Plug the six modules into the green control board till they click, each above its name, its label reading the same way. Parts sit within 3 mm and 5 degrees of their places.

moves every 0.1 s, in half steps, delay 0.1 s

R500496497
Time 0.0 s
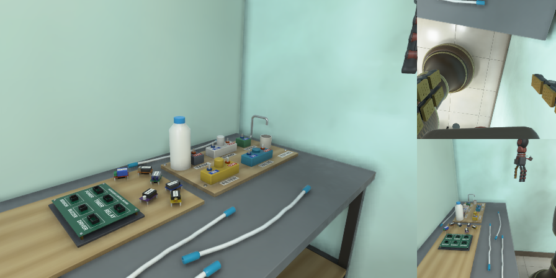C518 R598513373500600501556499583132e598367300

B503500500
B510499500
B519498500
B527498500
B533497500
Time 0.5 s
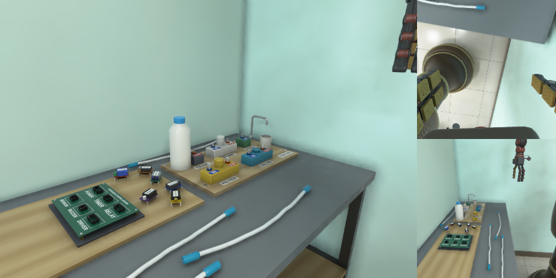C518 R594513376500600501556499583132e594367303

B536497500
B536497501
B533497501
B528497500
B520498500
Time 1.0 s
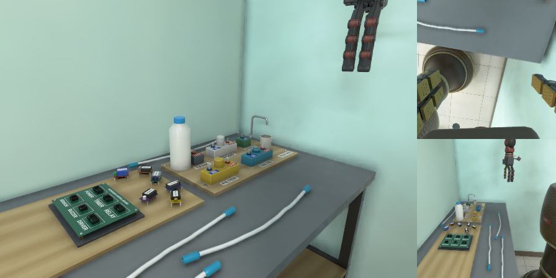C518 R579513388501600500556500583132e580367314

R505496494 B511499500
hold
hold
hold
hold
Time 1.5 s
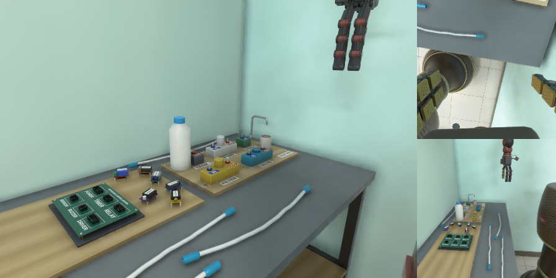C518 R577513390500600501556499583132e576367318

hold
hold
hold
hold
hold
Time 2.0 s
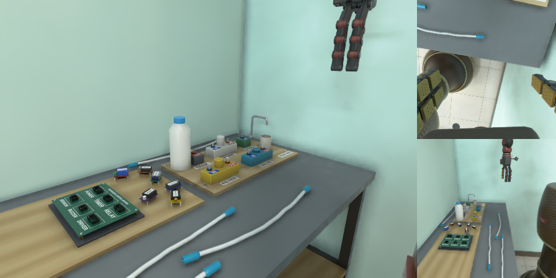C518 R576513390500600500556500583132e576367318

R498496496500500500460
R487498494500504500460
R471498492500508500460
R447498489500514500500
R427500486500520500500
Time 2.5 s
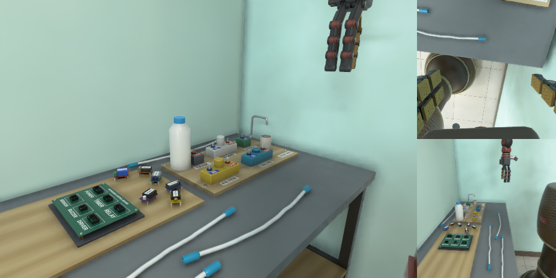C518 R572513390500600500560500580129e575367318

R410506482500526500460
R399512479502530501460
R395518478502530501460
R397524479500530503460
R395530481499530502460
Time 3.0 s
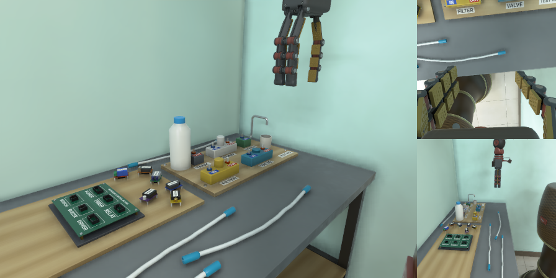C518 R546517385501600501578499562087e563368317

R394534479499530502460
R392538481500530503460
R394544479500530503468
R394550479500530503500
R397556479500530503500
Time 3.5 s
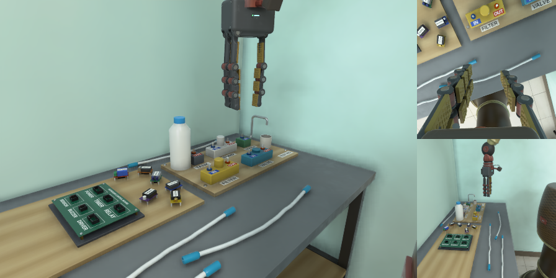C518 R517528381501600500592499538041e548375322

R405554481500528503500
R418548484502524501500
R440536488502518501500
R461524492500512503500
R482510496
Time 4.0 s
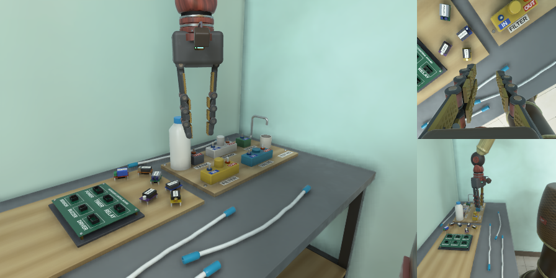C518 R495541377501600500598499517032e532387326

hold
R501496498
hold
hold
hold
hold
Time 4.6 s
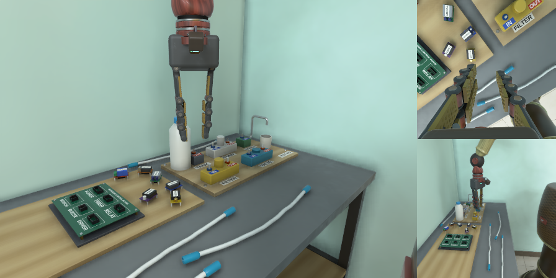C518 R494542377500600500599500516032e530388326

R502494497
hold
hold
hold
hold
R494508498
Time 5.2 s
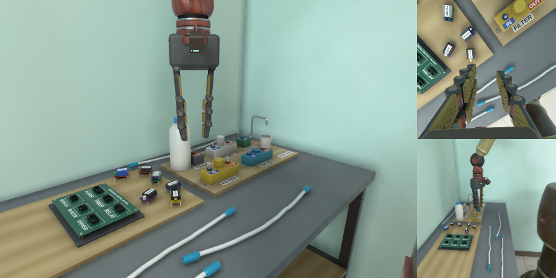C518 R494542377500600500599500516032e530388326

R487524497
R477548497
R468566498503502500500
R466582498
R466584498
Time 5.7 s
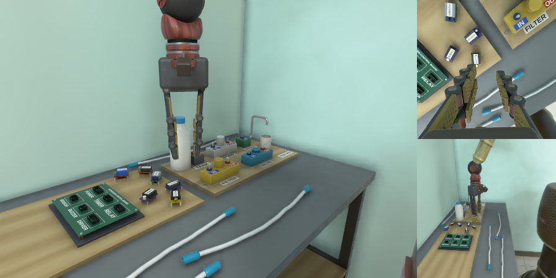C518 R488554377501600500599499515032e525396329

R476568499
R486544499
R494518498
hold
hold
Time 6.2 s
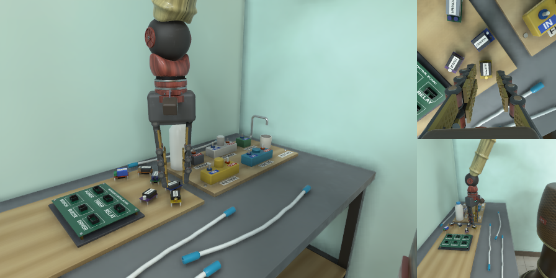C518 R483568377501600501599499515032e518409334

hold
R500514497
R500530497
R501536498
R500530500
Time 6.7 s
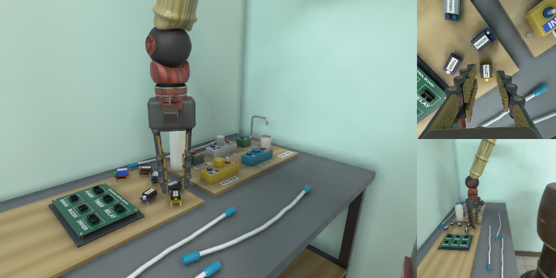C518 R483572377500600501599499515032e517412334

R501520498
R502510497502500501483
R501500498
hold
hold
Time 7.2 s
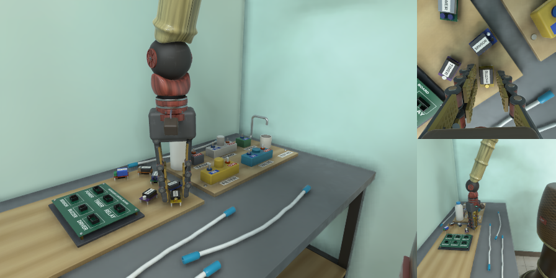C518 R483577377500600501599500515032e516416336

hold
hold
hold
hold
R501496498500500500492
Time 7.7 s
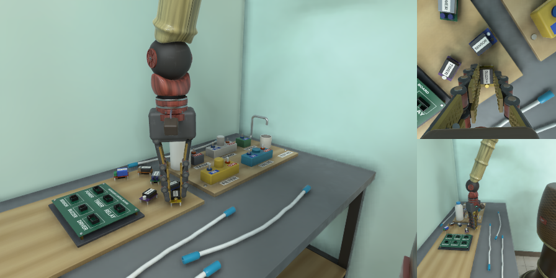C518 R483577377500600501599500515021e516416336

hold
hold
R501484498
R500470497
R495454496500498500500
R489448491498494499500
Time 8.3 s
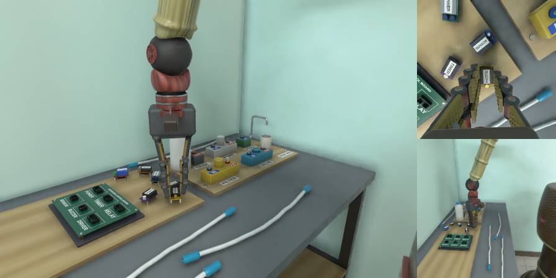C518 R483573377500600501599500515020e517412334

R466448488500486500500
R445456479500478500500
R420468472500468500500
R402480466498462499500
R389490463498458499500
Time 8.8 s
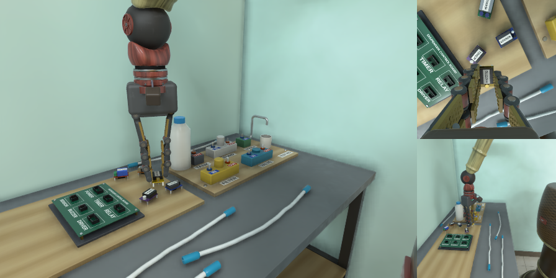C518 R471563373500600501595500531020e513407329

R387496462500456500500
R398502465500458503500
R414504470500464503500
R438506479500474503500
R463508486499484502500
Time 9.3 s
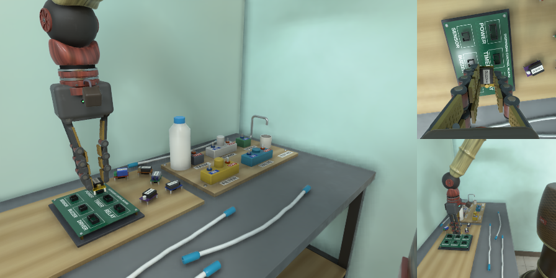C518 R443563364501600501577498564020e498414321

R482504494499492502500
hold
R503496502500500503500
R504498501
hold
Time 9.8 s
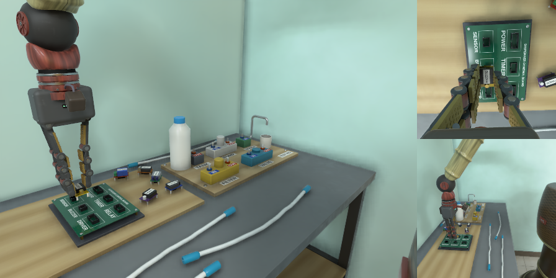C518 R437564362500600501571499570020e496417320

hold
hold
R504496501
R506494502
hold
hold
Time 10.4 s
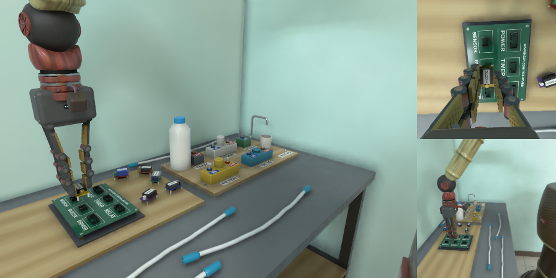C518 R437564362500600501571499570020e496417320

hold
R500508500
R500520500
R503526500
R504522501
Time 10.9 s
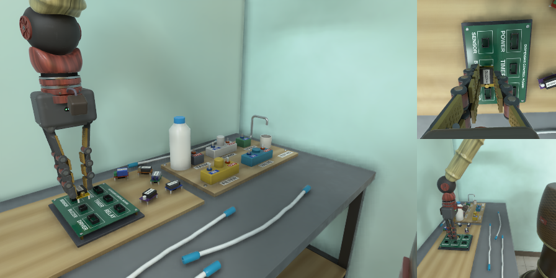C518 R437567362500600501571499570020e495419320

R506514499
R504508498
R500504500
R500504503
R500506503
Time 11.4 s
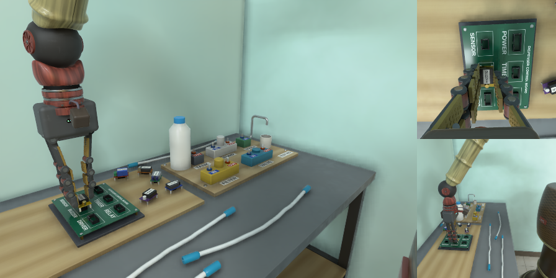C518 R437571362500600501571499570020e494422321

R502508501
R503518500
R504528498
R507540498
R508550496
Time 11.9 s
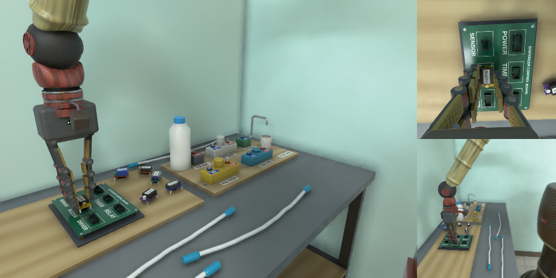C518 R437572362500600501571499570020e494424321

R508548496
hold
hold
R507520498
R503502500500500500511
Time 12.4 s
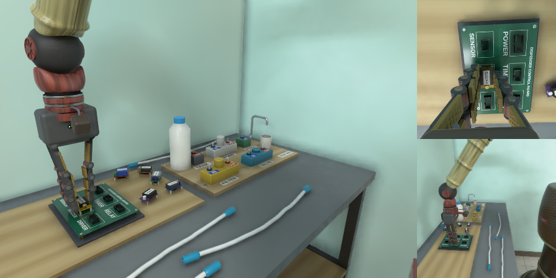C518 R437573362499600501571500570020e493426322

R503498500
R503496500
hold
R503498500500500500500
hold
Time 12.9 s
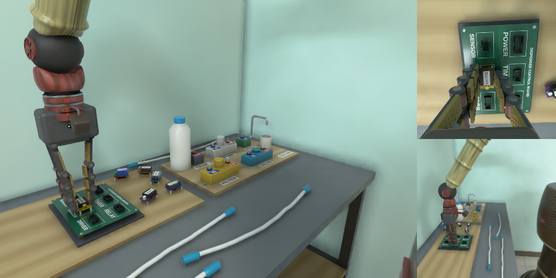C518 R437573363500600501571500570027e494425321

R504492498
R504484498
R504476501
R505468504500496500500
R511466506500490500500
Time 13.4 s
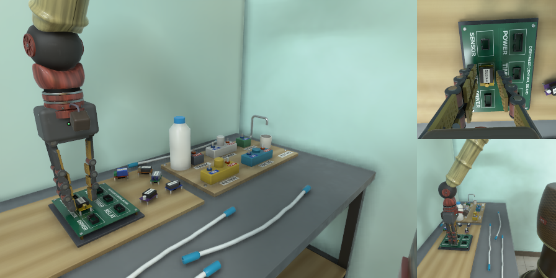C518 R437571362500600501571499570031e494423321

R528472517498474499500
R544478528498456499500
R561486538500438500500
R575490547500424500500
R584494552500416500500
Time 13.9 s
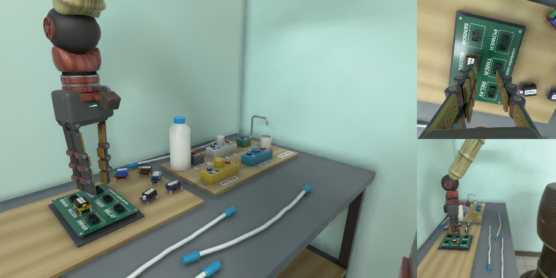C518 R448565369500600501539499592031e502415326

R587496554500410500500
R586498556500408500500
R586498553501410498500
R577502548501418498500
R566506539501428498500
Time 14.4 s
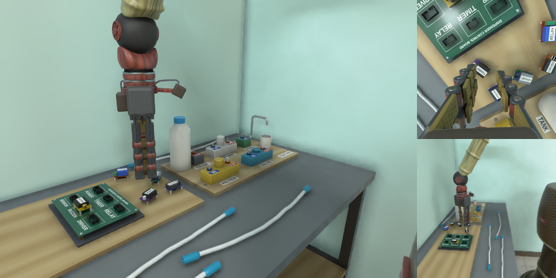C518 R470565384499600501460499592031e514413335

R549510529501448498500
R532508518501466498500
R515504507501482498500
hold
R501496496500500500500
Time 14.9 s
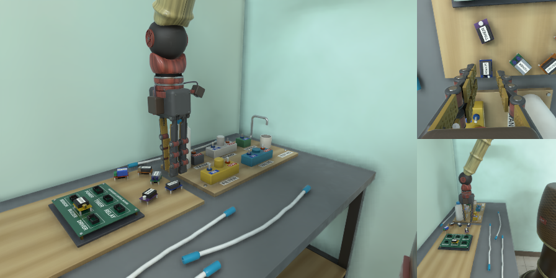C518 R480568390500600501430499572031e518414339

hold
R501496498
hold
hold
hold
R499496494
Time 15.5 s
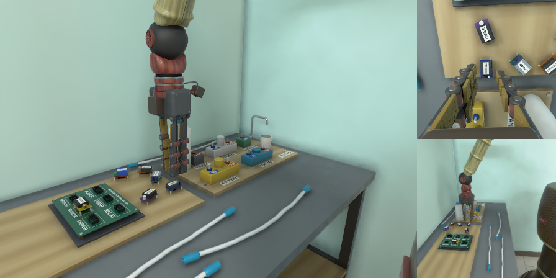C518 R480568390500600501430500572031e518414339

hold
hold
hold
R500514497
R500530497
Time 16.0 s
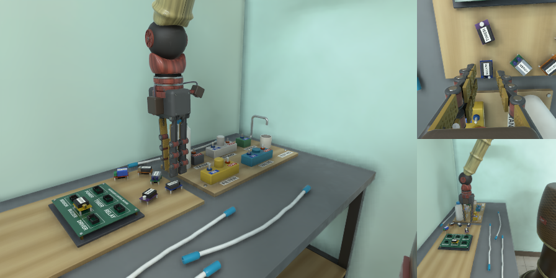C518 R479568390500600501430499572031e518414339

R501538496
R498530499
R501520498
R502510497500500500484
hold
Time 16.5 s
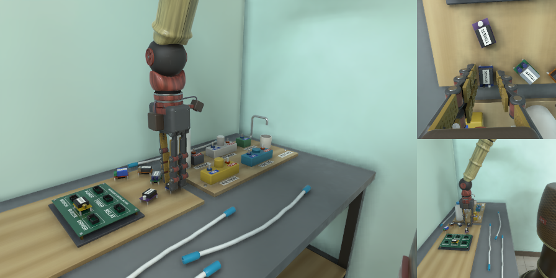C518 R479577390500600500430500572031e516421341

hold
hold
hold
hold
hold
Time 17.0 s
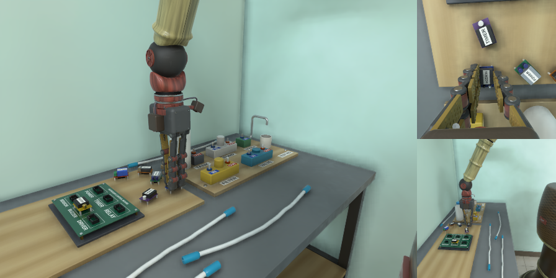C518 R479577390500600500430500572021e516421341

hold
R500498497502500501492
hold
R500496497
R501484498
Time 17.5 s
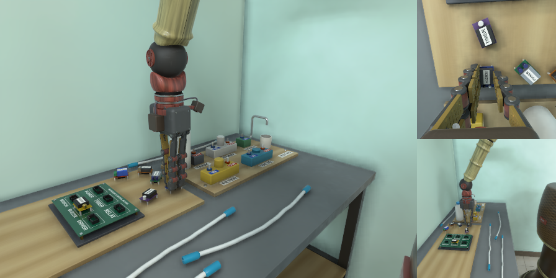C518 R479577390500600501430499572021e516421341

R500470497
R497454498500504500500
R491448493498510499500
R472448488500526500500
R451456479500544500500
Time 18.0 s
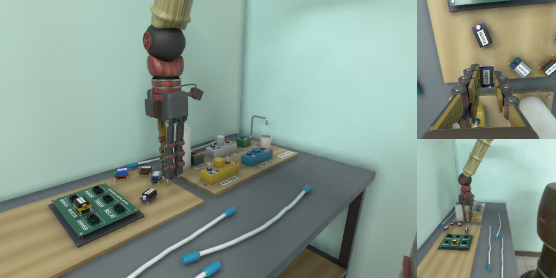C518 R476566389500600501438499578020e517414338

R427468473501562498500
R412480466498574499500
R405490463500584500500
R399494463502590501500
R400496462502592501500
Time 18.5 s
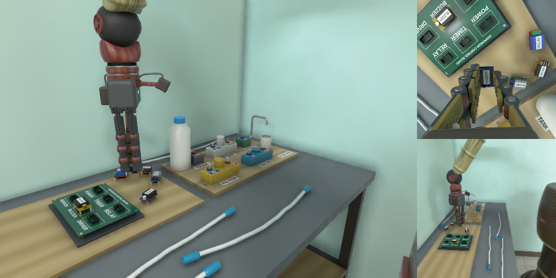C518 R453562380501600501503499600020e505416330

R402496463500590503500
R409500466500582503500
R423506472500572503500
R445510479500552503500
R464508487500534503500
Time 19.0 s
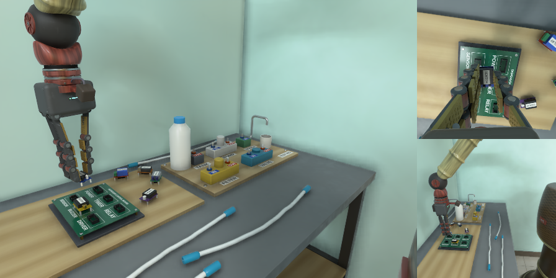C518 R431563373501600501563499578020e495423325

R488504493499518502500
hold
hold
R503496500
hold
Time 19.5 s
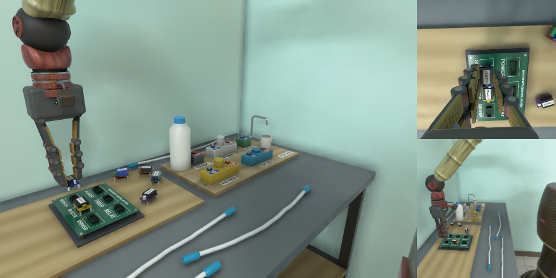C518 R428565372500600501571500570020e493426323

R502498501
hold
R504496501
hold
hold
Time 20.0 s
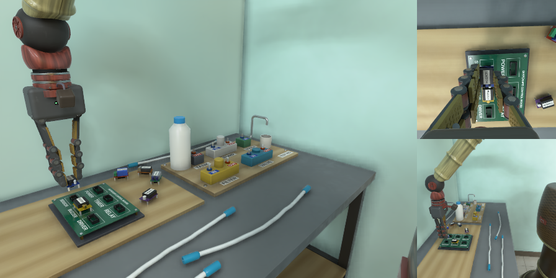C518 R428565372500600501571500570020e493426324

hold
R503508500
R503518500
R504524498
R503518500
R503514500
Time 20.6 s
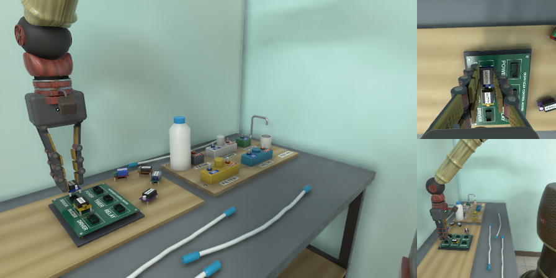C518 R428568372500600500571500570020e492429324

R503510500
R502504501
R500504503
R502506501
R503508500
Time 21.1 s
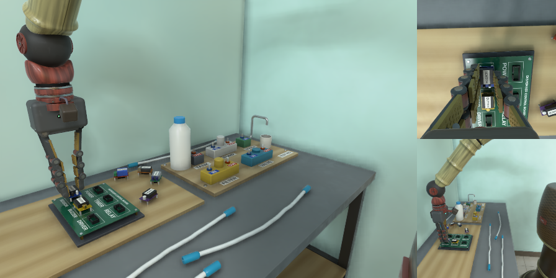C518 R428571372500600500571500570020e492432325

R504518498
R507532498
R508546496
R509556495
R509548495
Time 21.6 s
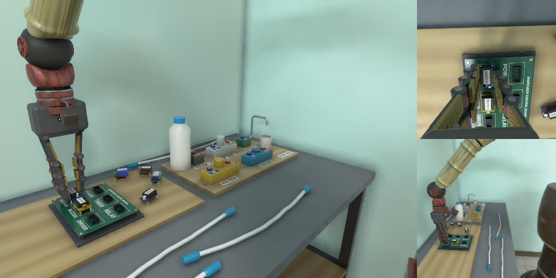C518 R428573372500600501571500570021e491434325

R509548495
hold
hold
R507524498
R504502498498500499511
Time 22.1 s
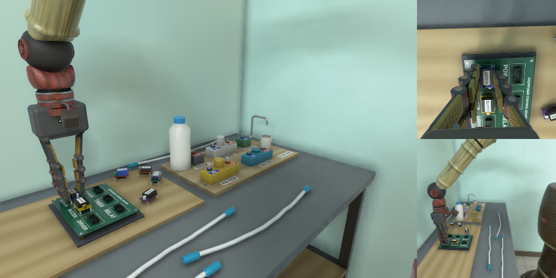C518 R428573372499600501571500570020e491436325

R503498500
hold
hold
hold
hold
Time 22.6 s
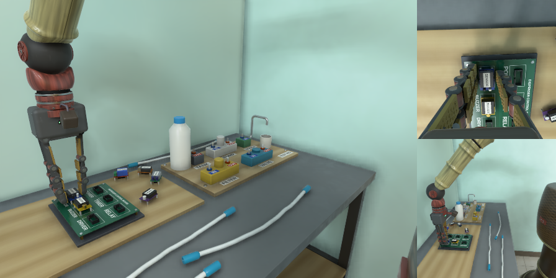C518 R427574372500600500571500570032e491434325

R504490498
R504486498
R503478500
R503470502500504500500
R506466505500510500500
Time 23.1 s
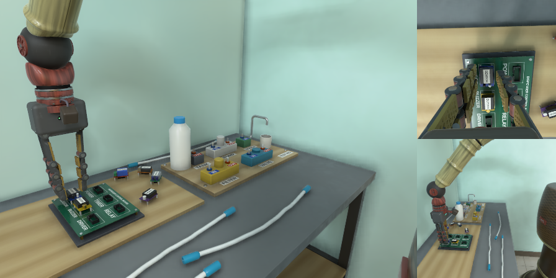C518 R428571372500600500571500570031e492432325

R509470515502524501500
R513478523500540500500
R518486532500556500500
R520490542500570500500
R522494546500578500500
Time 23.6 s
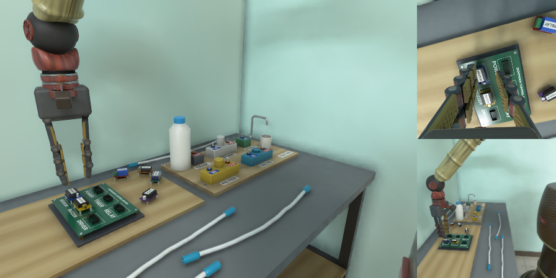C518 R430565377500600501588500547031e494428326

R524496547500580500500
R526498544500582500500
R524496544502584501500
R521494547502584501500
R524496547500582500500
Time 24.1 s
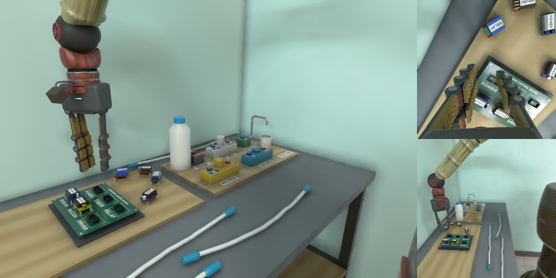C518 R436565389500600501596500474031e498430333

R525498546500582500500
R524498544501582498500
R522502540501574498500
R517504534502564501500
R514508524502548501500
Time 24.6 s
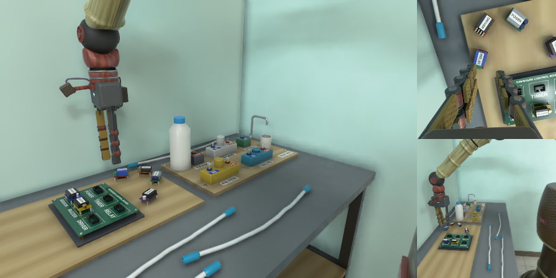C518 R442566403500600500548500412031e502436340

R510508516502530501500
R503504505500514500500
hold
hold
hold
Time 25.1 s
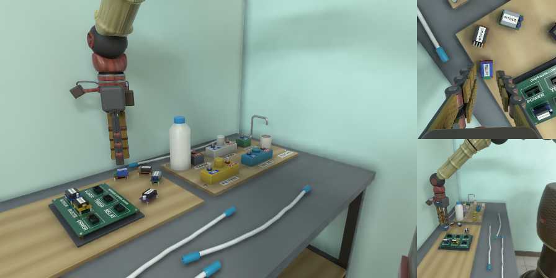C518 R443568406500600500529500404031e503439342

R502496497
hold
R502496497
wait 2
R504512495
R505530497
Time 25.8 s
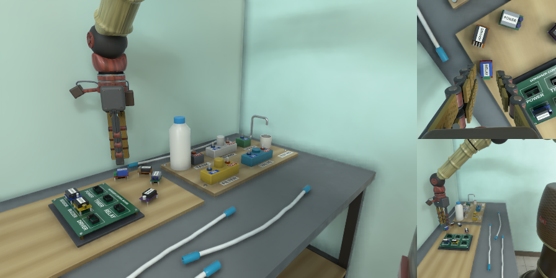C518 R443568406500600500530500404031e503439341

R505538497
R501530498502502501500
R501518498
R502508497502500501484
R502502497
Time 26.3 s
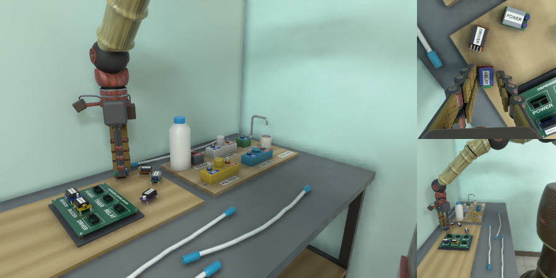C518 R444576406500600500529501404031e502445342

hold
hold
hold
hold
hold
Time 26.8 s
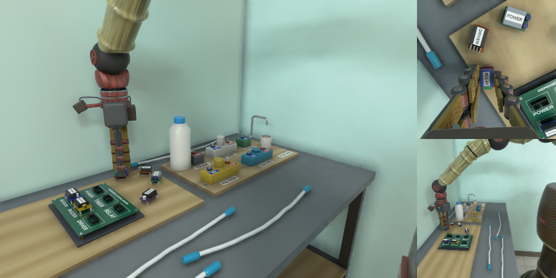C518 R444577406500600501529501404021e502445342

R502496497500500500492
R502494497
R502484497
R500470497
R501454496501496498500
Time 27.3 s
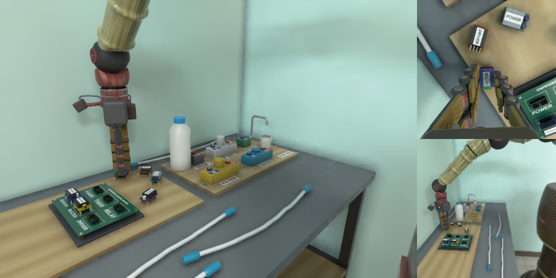C518 R444575406500600501529501404020e503444342

R503446490501490498500
R507446478500476500500
R510454467498460499500
R512468456498444499500
R515480446498432499500
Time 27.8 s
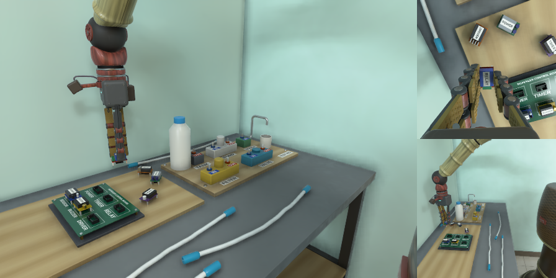C518 R445563401500600501550501414020e504431339

R519490441498424499500
R519492438498418499500
R519496438500416500500
R519496438500418500500
R520496437498418499500
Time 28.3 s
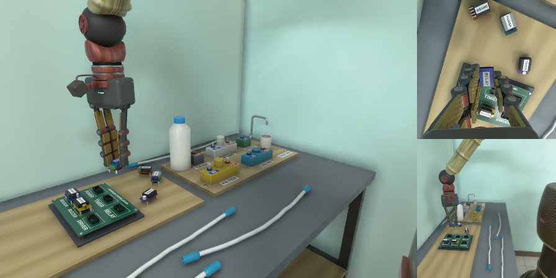C518 R449562385500600502595501469020e504420332

R519496438498416499500
R519498438498416499500
R520498439498418499500
R518502445498426499500
R515506453500436500500
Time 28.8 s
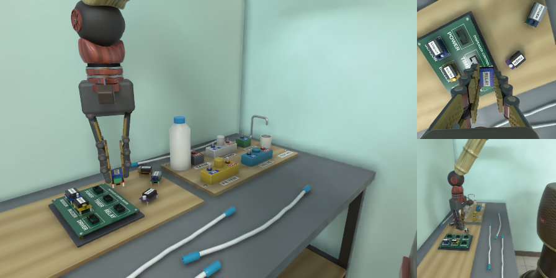C518 R454562369500600501590500544020e505412325

R512508466500452500500
R509508476498470499500
R504504488498486499500
hold
hold
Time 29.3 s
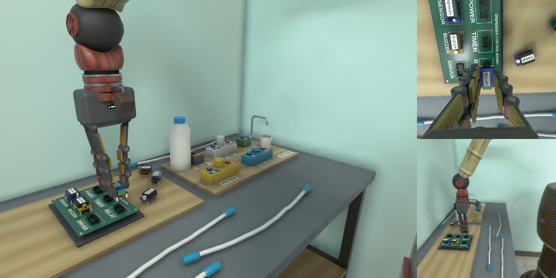C518 R456565362501600501572499570020e504410322

hold
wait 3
R503496502
hold
hold
hold
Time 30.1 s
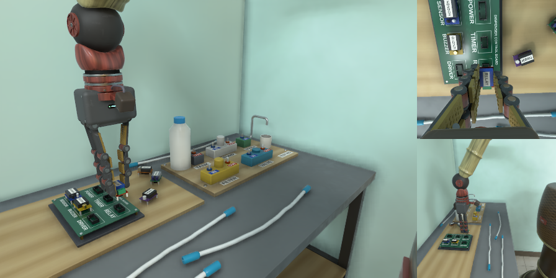C518 R456565363500600501572499570020e504410322

R501508498
R500520497500498500500
R500526497
R501522498
R503514500500500503500
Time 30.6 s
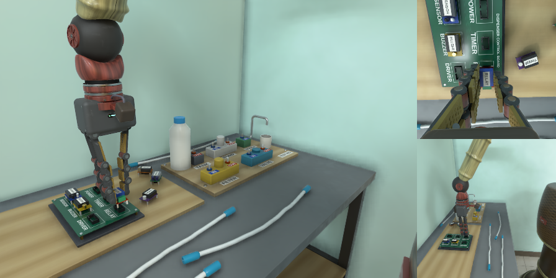C518 R455569362501600500571499570020e503414323

R503510500
R502504501
R499502504
R499504502
R501506498
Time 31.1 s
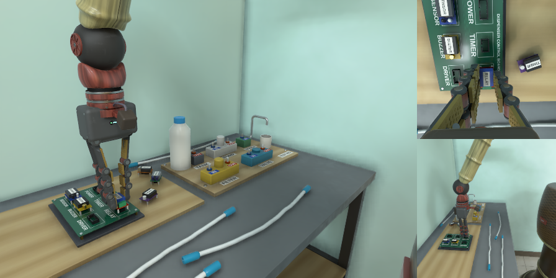C518 R455572363500600500571500570020e502416324

R504512498
R505520497
R505532497
R508544496
R509546495
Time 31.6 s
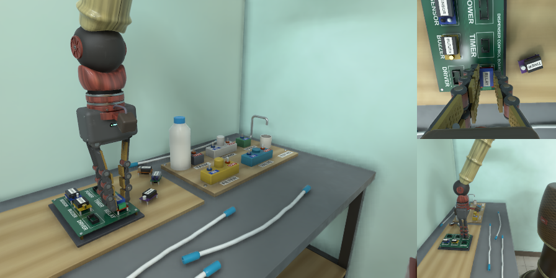C518 R455573362500600501571500570020e501418324

hold
hold
R505520497
R504502498500500497511
R503498500
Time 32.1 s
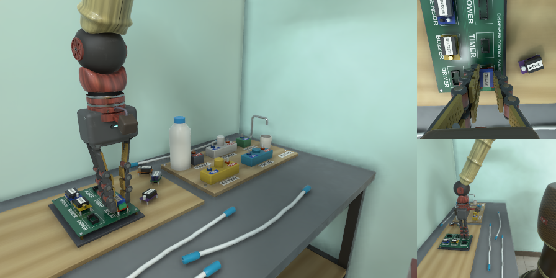C518 R455573362500600501571500570020e501418324

R503496500500500500500
hold
hold
hold
hold
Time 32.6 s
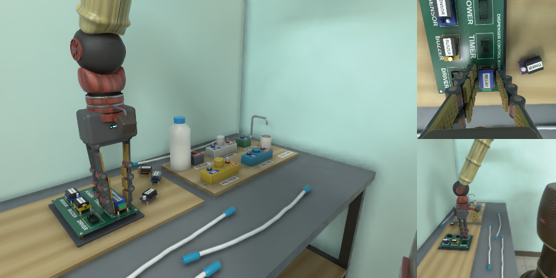C518 R455573363500600501571499570031e502417324

R504486498
R503476500
R503468500500504500500
R504468501500508500500
R508472509500520500500
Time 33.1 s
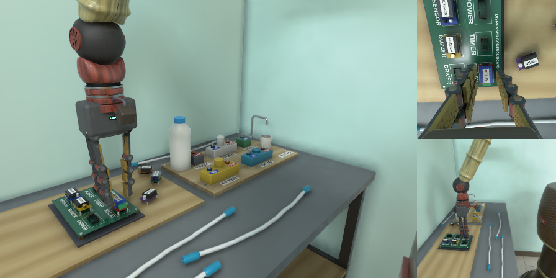C518 R456569362500600501573499569031e503414323

R513478516500534500500
R520486523500550500500
R524492527500560500500
R526494531500568500500
R526496531500570500500
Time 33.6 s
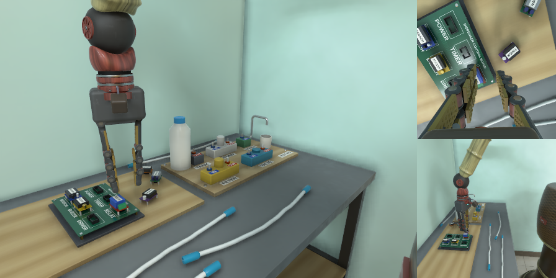C518 R460565368500600501594500534031e506411325

R526496531500572500500
R526498528502572501500
R524502527502564501500
R521506525500556500500
R515508517500542500500
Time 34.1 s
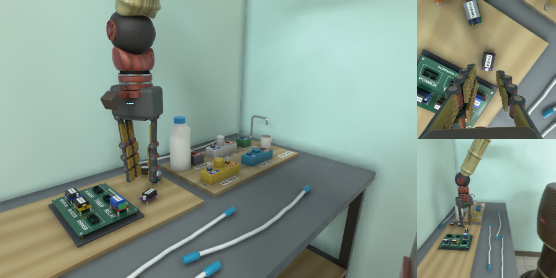C518 R467566377500600501594500466031e511412331

R510510510500526500500
R505506504500512500500
hold
hold
R502496497
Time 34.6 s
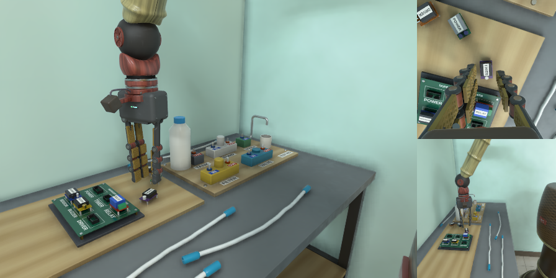C518 R468568379500600500589500455031e511414332

R502496497
hold
hold
R500496497
hold
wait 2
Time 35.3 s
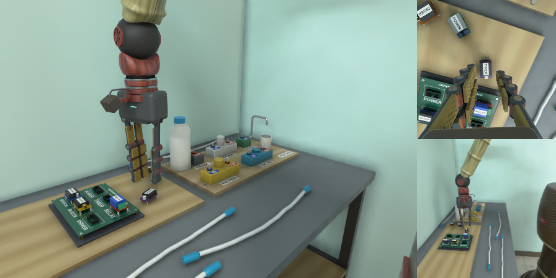C518 R468568378500600500589500455031e511414332

R501514498
R501532498
R503538500
R500530500
R501520498
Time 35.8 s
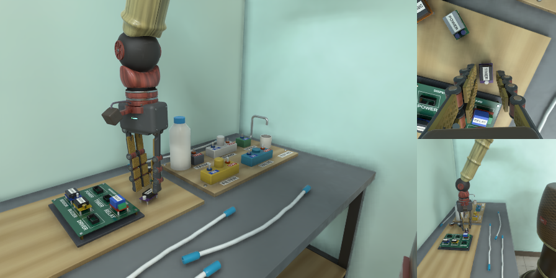C518 R468574379500600500589500455031e510418333

R502510497502500501484
hold
hold
hold
hold
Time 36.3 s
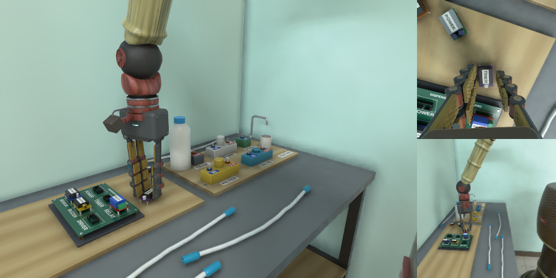C518 R468577378500600501589501455029e509421334

R500498500
hold
hold
R501498498500500500492
hold
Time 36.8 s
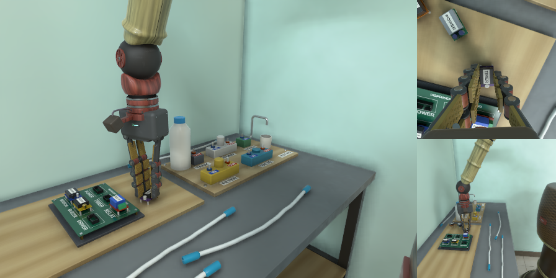C518 R468577379500600501589500455021e509421334

R501496498
R501486498
R501470498
R500454497500498500500
R498446496500492500500
R489448494500480500500
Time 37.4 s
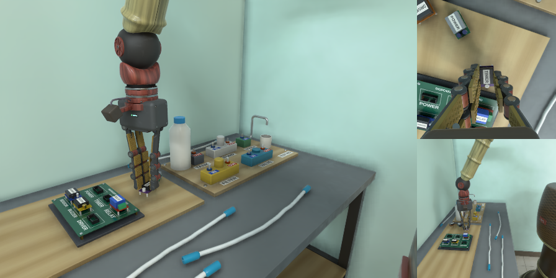C518 R467571378500600501590501456020e510417333

R479454491500466500500
R472468488500450497500
R464480487500438500500
R461490485500432500500
R460494486500430500500
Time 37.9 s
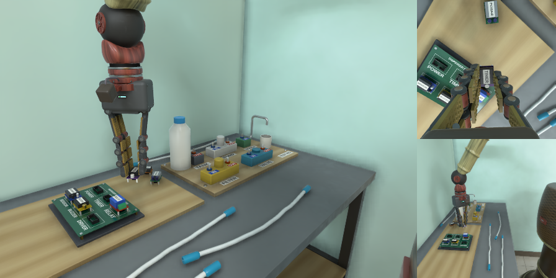C518 R460562376500600501600500497020e509411329

R460496486500430500500
R461498485500430500500
R464502487499436502500
R469504488499444502500
R477508490500458500500
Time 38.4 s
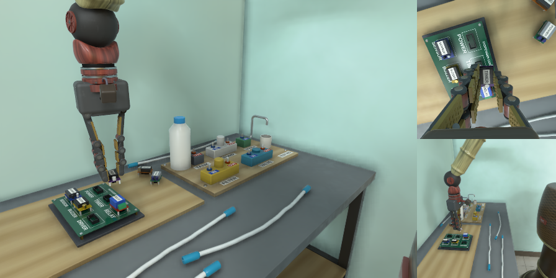C518 R448563372500600500580500560020e502415326

R487508494502474501500
R494504498500488503500
hold
R504496498500498500500
hold
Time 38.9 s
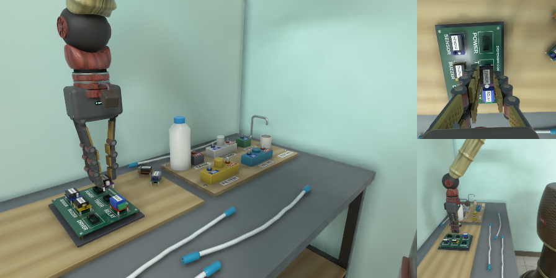C518 R446565372499600501572500570020e501417325

hold
R503508500
R504520498498502499500
R504524498
R501520498
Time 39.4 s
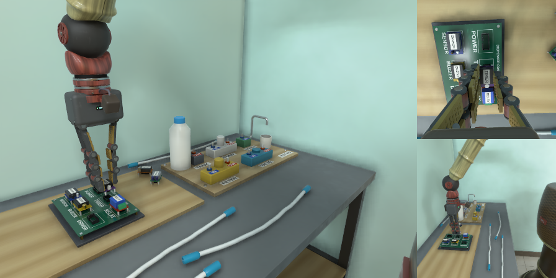C518 R447568371501600500572500570020e500419326

R503514500
R504510498
R499504502
R500504500
R500504500
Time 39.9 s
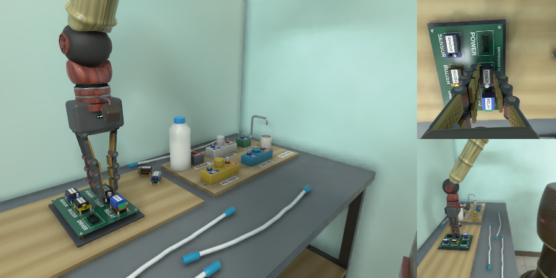C518 R446571371500600500572500570020e500422327

R503508500
R504518498
R505530497
R507542495
R508554493
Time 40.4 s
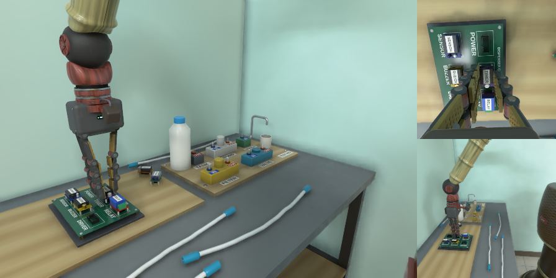C518 R446572372500600501572500570020e499423327

R508548493
hold
hold
R507520495
R502502497500500500511
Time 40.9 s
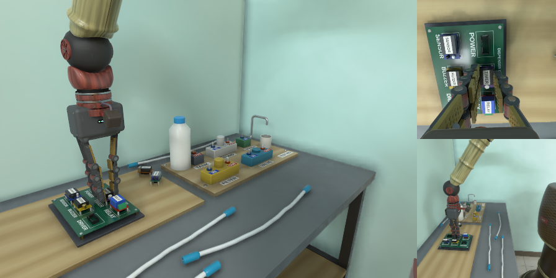C518 R446573372500600501572500570020e498426327

R502498497
hold
hold
hold
R504496498
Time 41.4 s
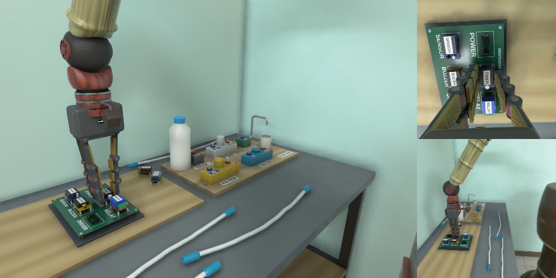C518 R446574371500600501572500570030e499424327

R503492500
R503484500
R503476500
R505468504500502500500
R511468512500508500500
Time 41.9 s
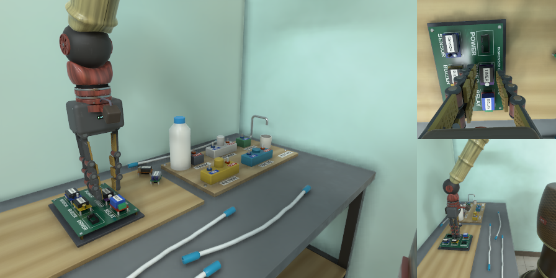C518 R447571371500600501572500570031e500422326

R524472531500524500500
R537478553500540500500
R553484575500556500500
R563492588500568500500
R564500589500568500500
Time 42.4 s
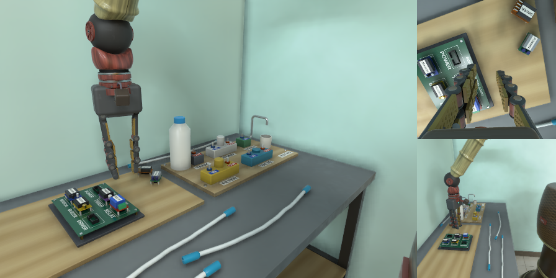C518 R456565385500600501591500541031e505418331

R558506582500562500500
R542508559502546501500
R527508537503530500500
R514504514501514498500
hold
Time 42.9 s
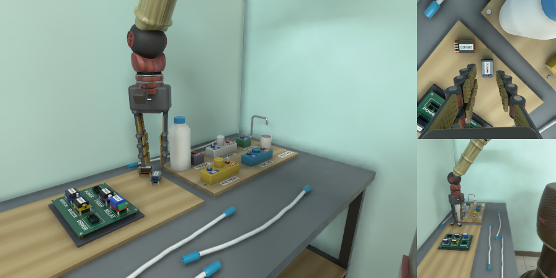C518 R467568402500600500600500498031e514424342

hold
hold
R501514498
R501530498
R501536496
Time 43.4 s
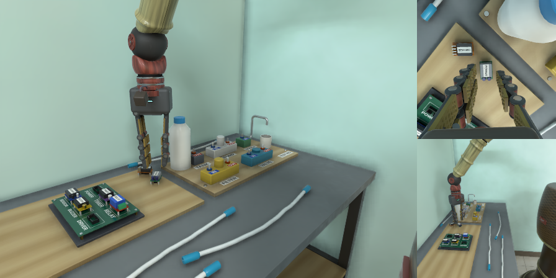C518 R467570402500600500600500498031e513425343

R498530499502500501500
R500520497
R502510497502500501484
hold
hold
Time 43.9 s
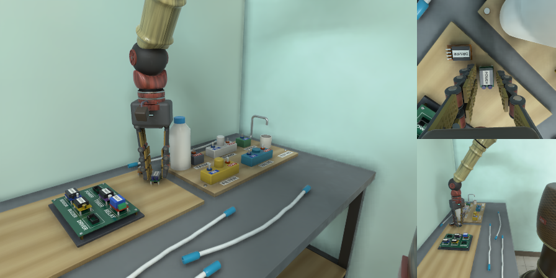C518 R467577402500600501600500498031e512431344

hold
hold
hold
hold
hold
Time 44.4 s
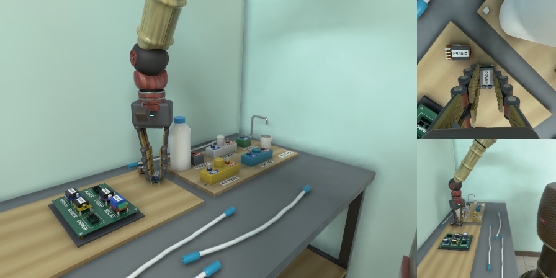C518 R467577402500600501600500498021e513431344

R500496497500500500492
hold
R500494497
R501484498
R501470496
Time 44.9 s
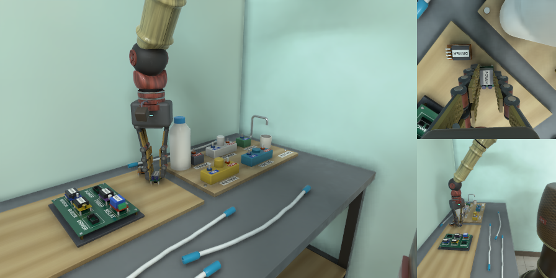C518 R467577402500600501600500498021e512431344

R498454493500496500500
R489446488500490500500
R470448476500476500500
R449456462501462498500
R425468446500446497500
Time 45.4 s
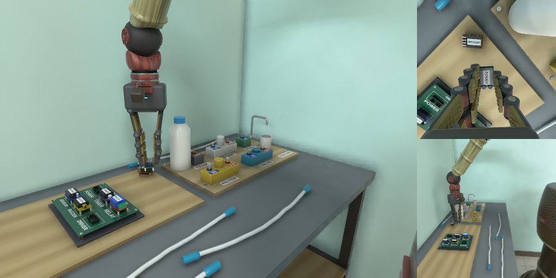C518 R463565399499600501599501511020e512423341

R411478435498434499500
R411494435500432500500
R422502443499438502500
R444508458499454502500
R463508473500470503500
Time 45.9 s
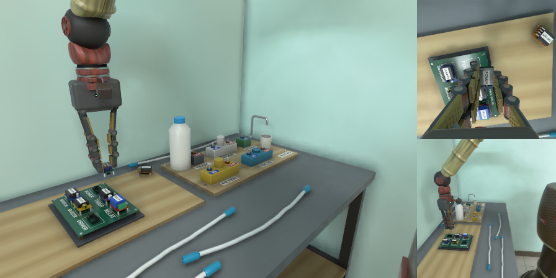C518 R441563383501600501578499563020e501423331

R483504486500484503500
hold
R503496500
hold
hold
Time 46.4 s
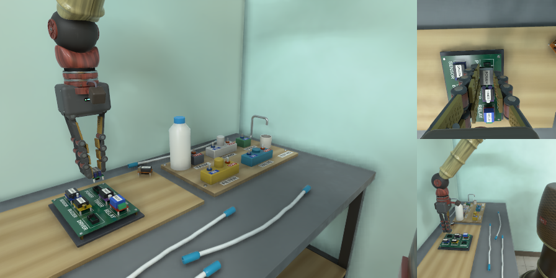C518 R437565381500600501571500570020e498425329

hold
R503496500
hold
R502496501
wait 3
R504506498
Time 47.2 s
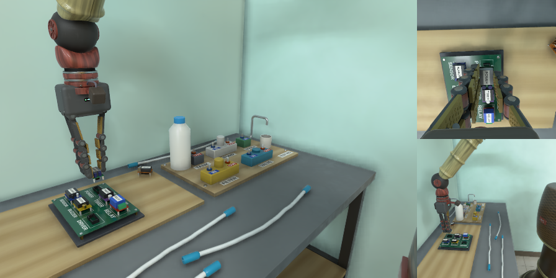C518 R437565381500600501571500570020e498425329

R505518497498500499500
R505524497
R503520500
R503516500
R503510500
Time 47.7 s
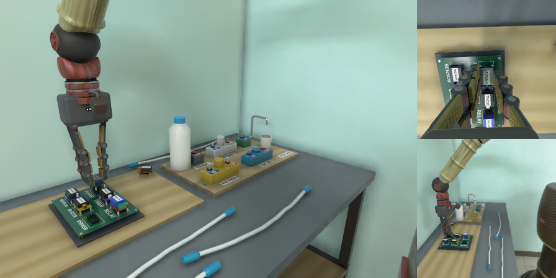C518 R437570381501600500571500570020e497429330

R499502502
R499500502
R500502500
R504506498
R504516498
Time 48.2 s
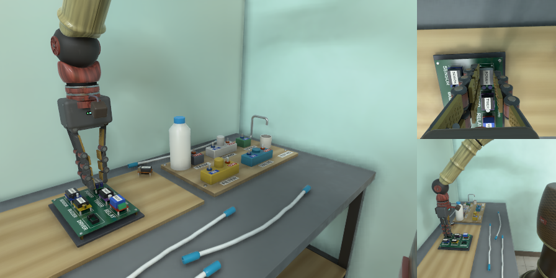C518 R437572381500600500571500570020e497432330

R505526497
R507536495
R508548493
R508552493
hold
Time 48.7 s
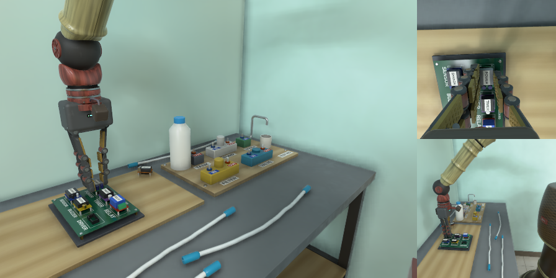C518 R437573381499600501571500570021e496434331

hold
R507522495
R504502498498500499511
R504498498
R504496498
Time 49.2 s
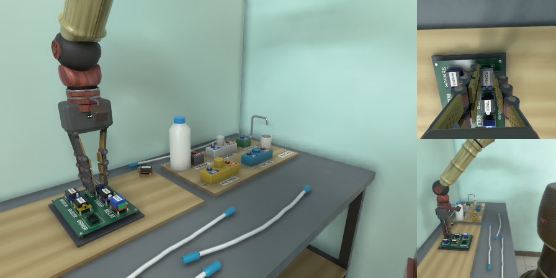C518 R437573381500600500571500570020e496434331

hold
hold
hold
R504492498
R502484497502500501500
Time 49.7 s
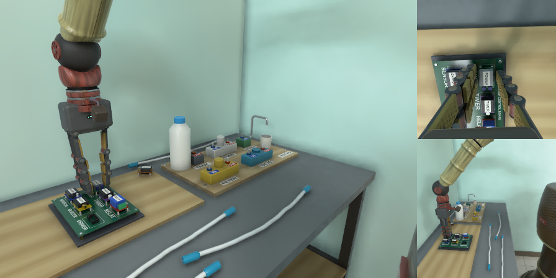C518 R437573381500600500571500570031e496433330

R501476498
R502468501502504501500
R505468504500510500500
R510470510500524500500
R516478518500540500500
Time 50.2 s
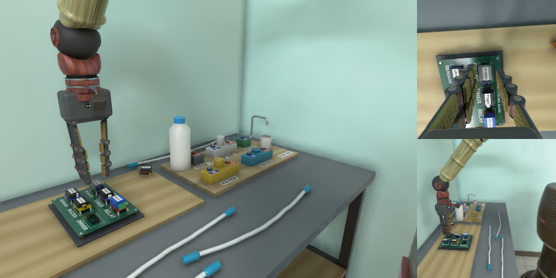C518 R438567382500600501575500566031e498428329

R520486526500558500500
R522490533500570500500
R525494536500578500500
R527496537500582500500
R528498535500584500500
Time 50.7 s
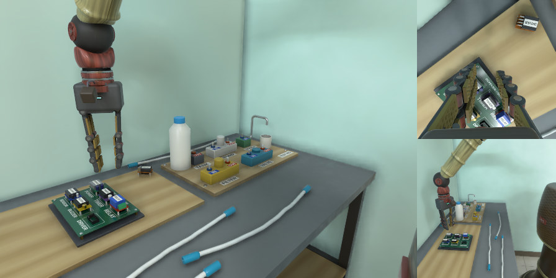C518 R443565390500600501599500511031e501427333

R528496535500584500500
R527496537500584500500
R527496537502584501500
R527496537502584501500
R525496536500584500500
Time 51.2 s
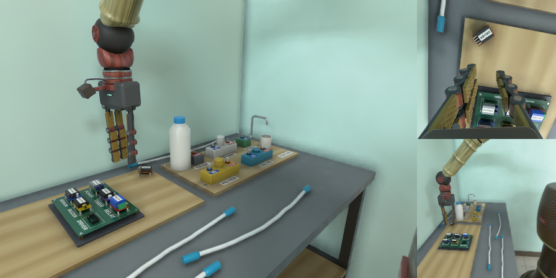C518 R450565400500600501578501438031e505429339

R525496536500584500500
R527498534501584498500
R525502530501576498500
R522506527502564501500
R515508520502548501500
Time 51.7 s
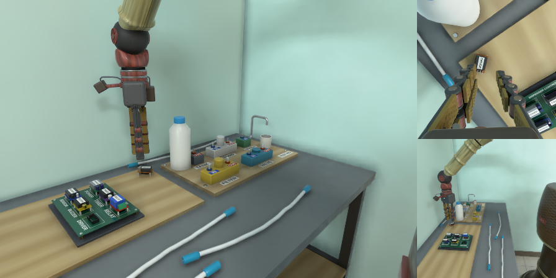C518 R457566411500600500510500401031e510433345

R510508510500532500500
R505504504500516500500
hold
hold
hold
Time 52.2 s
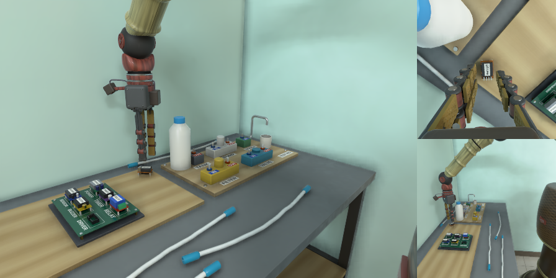C518 R458568413500600500495500400031e511434346

hold
hold
R501496496
hold
R499494494
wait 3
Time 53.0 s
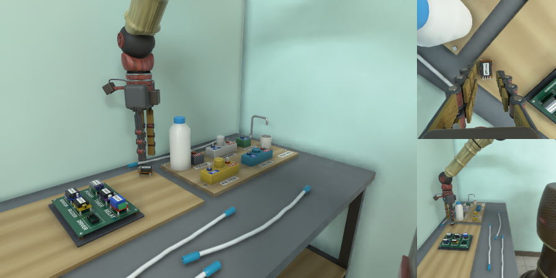C518 R458568412500600500495500400032e510434346

R502514497
R502530497
R502538494
R500528497
R501520496
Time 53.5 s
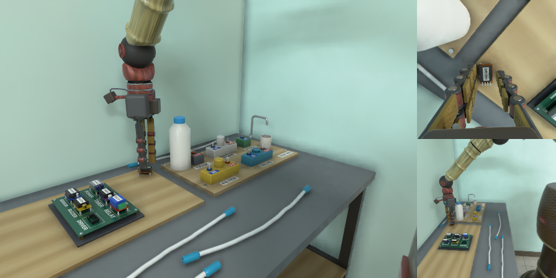C518 R458575412500600500495500400031e510440347

R501508498503500500484
R502502497
hold
hold
hold
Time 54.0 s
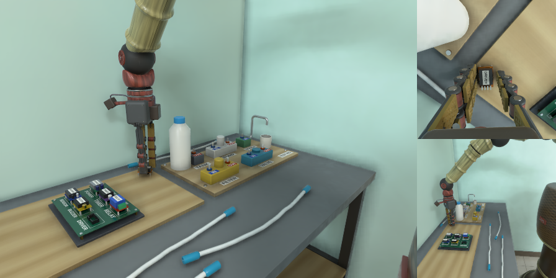C518 R458577412500600501495501400028e509441347

hold
hold
hold
R500496497500500500492
hold
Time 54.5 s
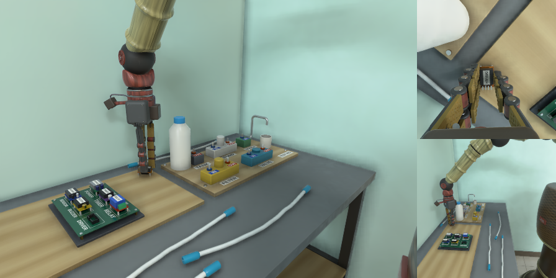C518 R458577412500600501495501400021e509441347

R501494498
R502484497
R501470496
R501454493500496500500
R499444489500490500500
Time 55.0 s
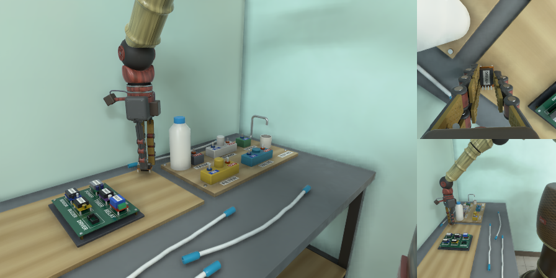C518 R458572412500600501496501400020e510437346

R496446476500476500500
R494456462498460499500
R491470447498442499500
R489478437500430500500
R488488429500422500500
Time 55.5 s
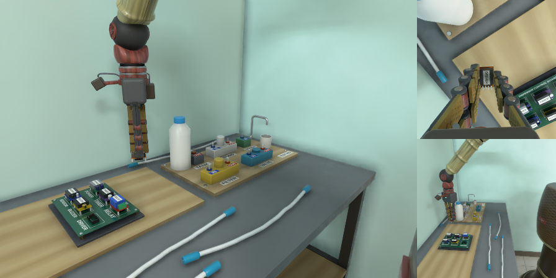C518 R456563403500600501531501405020e510427341

R487494426498418499500
R487496426498416499500
R487496426498416499500
R489496427498416499500
R487496426500416500500
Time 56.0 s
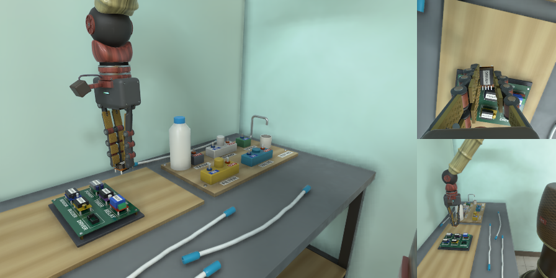C518 R452562384500600501589500454020e506418332

R486496428499416502500
R489498427498416499500
R489496427498416499500
R488498429498418499500
R490502436498424499500
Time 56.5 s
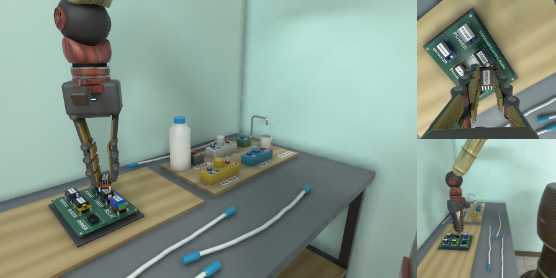C518 R448562364500600501595500530020e502412322

R491506444499434502500
R494508459499452502500
R498510473500470500500
R500504490500484500500
hold
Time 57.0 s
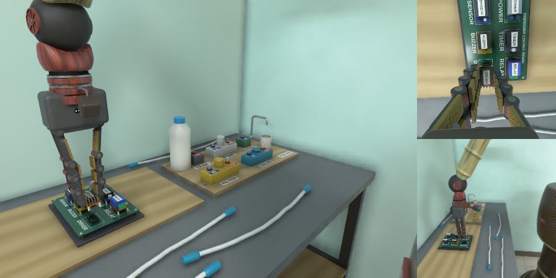C518 R446565353500600501572499569020e499411316

hold
hold
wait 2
R503496502
hold
hold
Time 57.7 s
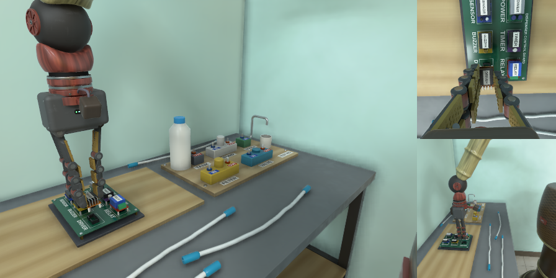C518 R446565353500600501571499570020e499411316

hold
R503506500
R503518500499500502500
R503524500
R503522500
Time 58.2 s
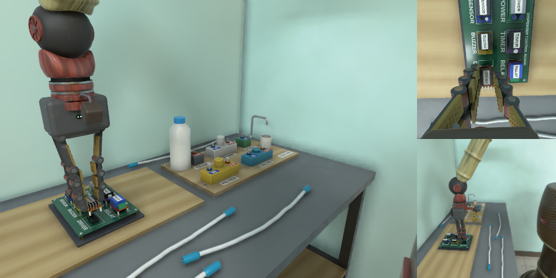C518 R446568353500600501571500570020e498414317

R503514500
R503510500
R500504503
R500502503
R500500503
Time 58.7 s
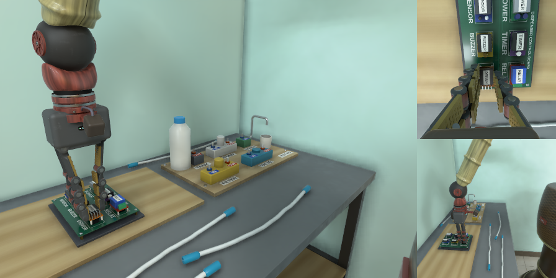C518 R446572353500600501571500570020e497417317

R503504500
R504514498
R507526498
R507532498
R508544496
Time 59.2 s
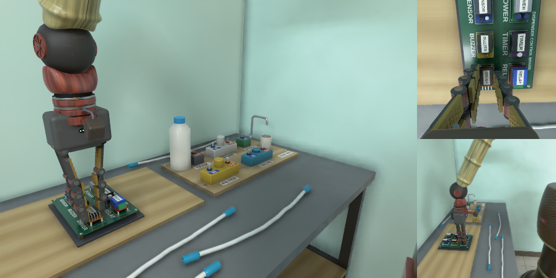C518 R446573353499600501571500570020e497418318

R509546495
hold
hold
R507520498
R504500501498500499511
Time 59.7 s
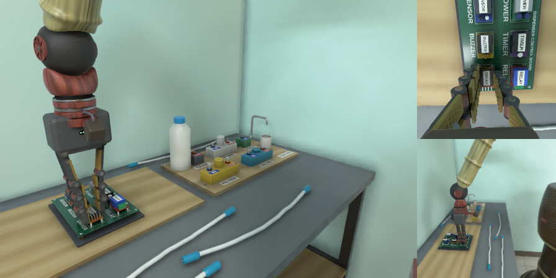C518 R446573353499600501571500570020e496420318

R503496500
hold
hold
R507496498
hold
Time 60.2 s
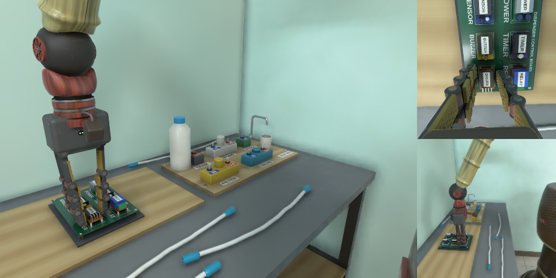C518 R446574353500600500571500570031e497419318

R506492499
R503486500
R503476500
R503462500
R507450498500500500540
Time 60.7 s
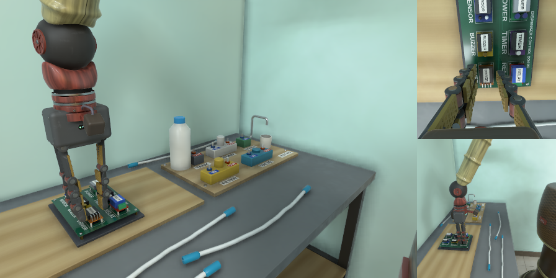C518 R446570353500600500571500570031e497416317

R520436488501500498540
R533426478500500500540
R550422466500500500540
R565428457498500499540
R573436450498500499540
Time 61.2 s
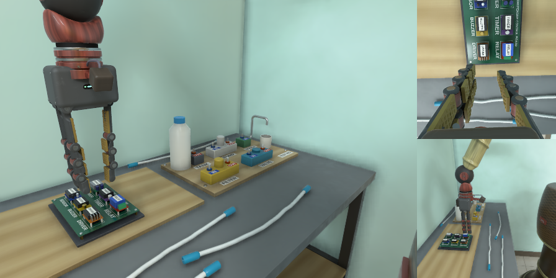C518 R456551346499600501571500570042e507396310

R574446449498500499540
R570458454498500499540
R561468459
R546480470
R529488482
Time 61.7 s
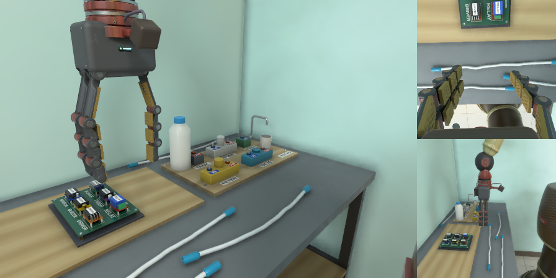C518 R472541335499600501571500570081e517384303

R515496491
hold
R504498498
hold
hold
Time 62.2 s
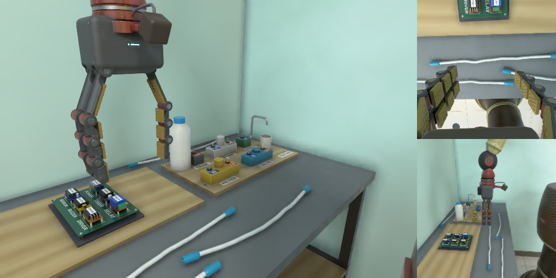C518 R474541333500600500571500570090e520382302

hold
hold
hold
hold
hold
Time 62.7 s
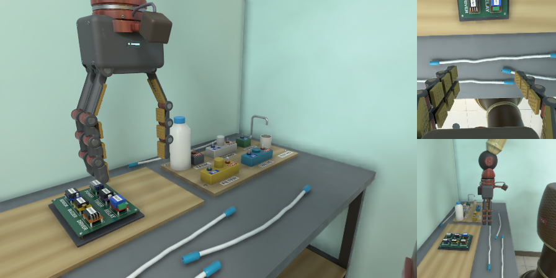C518 R474540333500600500571500570090e520382302

hold
hold
hold
hold
hold
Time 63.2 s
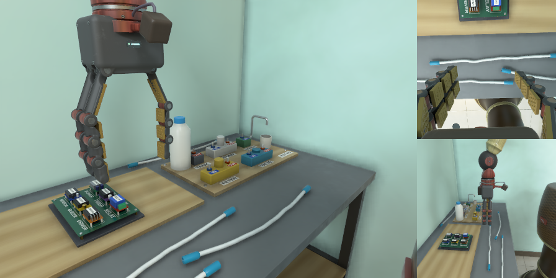C518 R474540333500600500571500570090e520382302

done
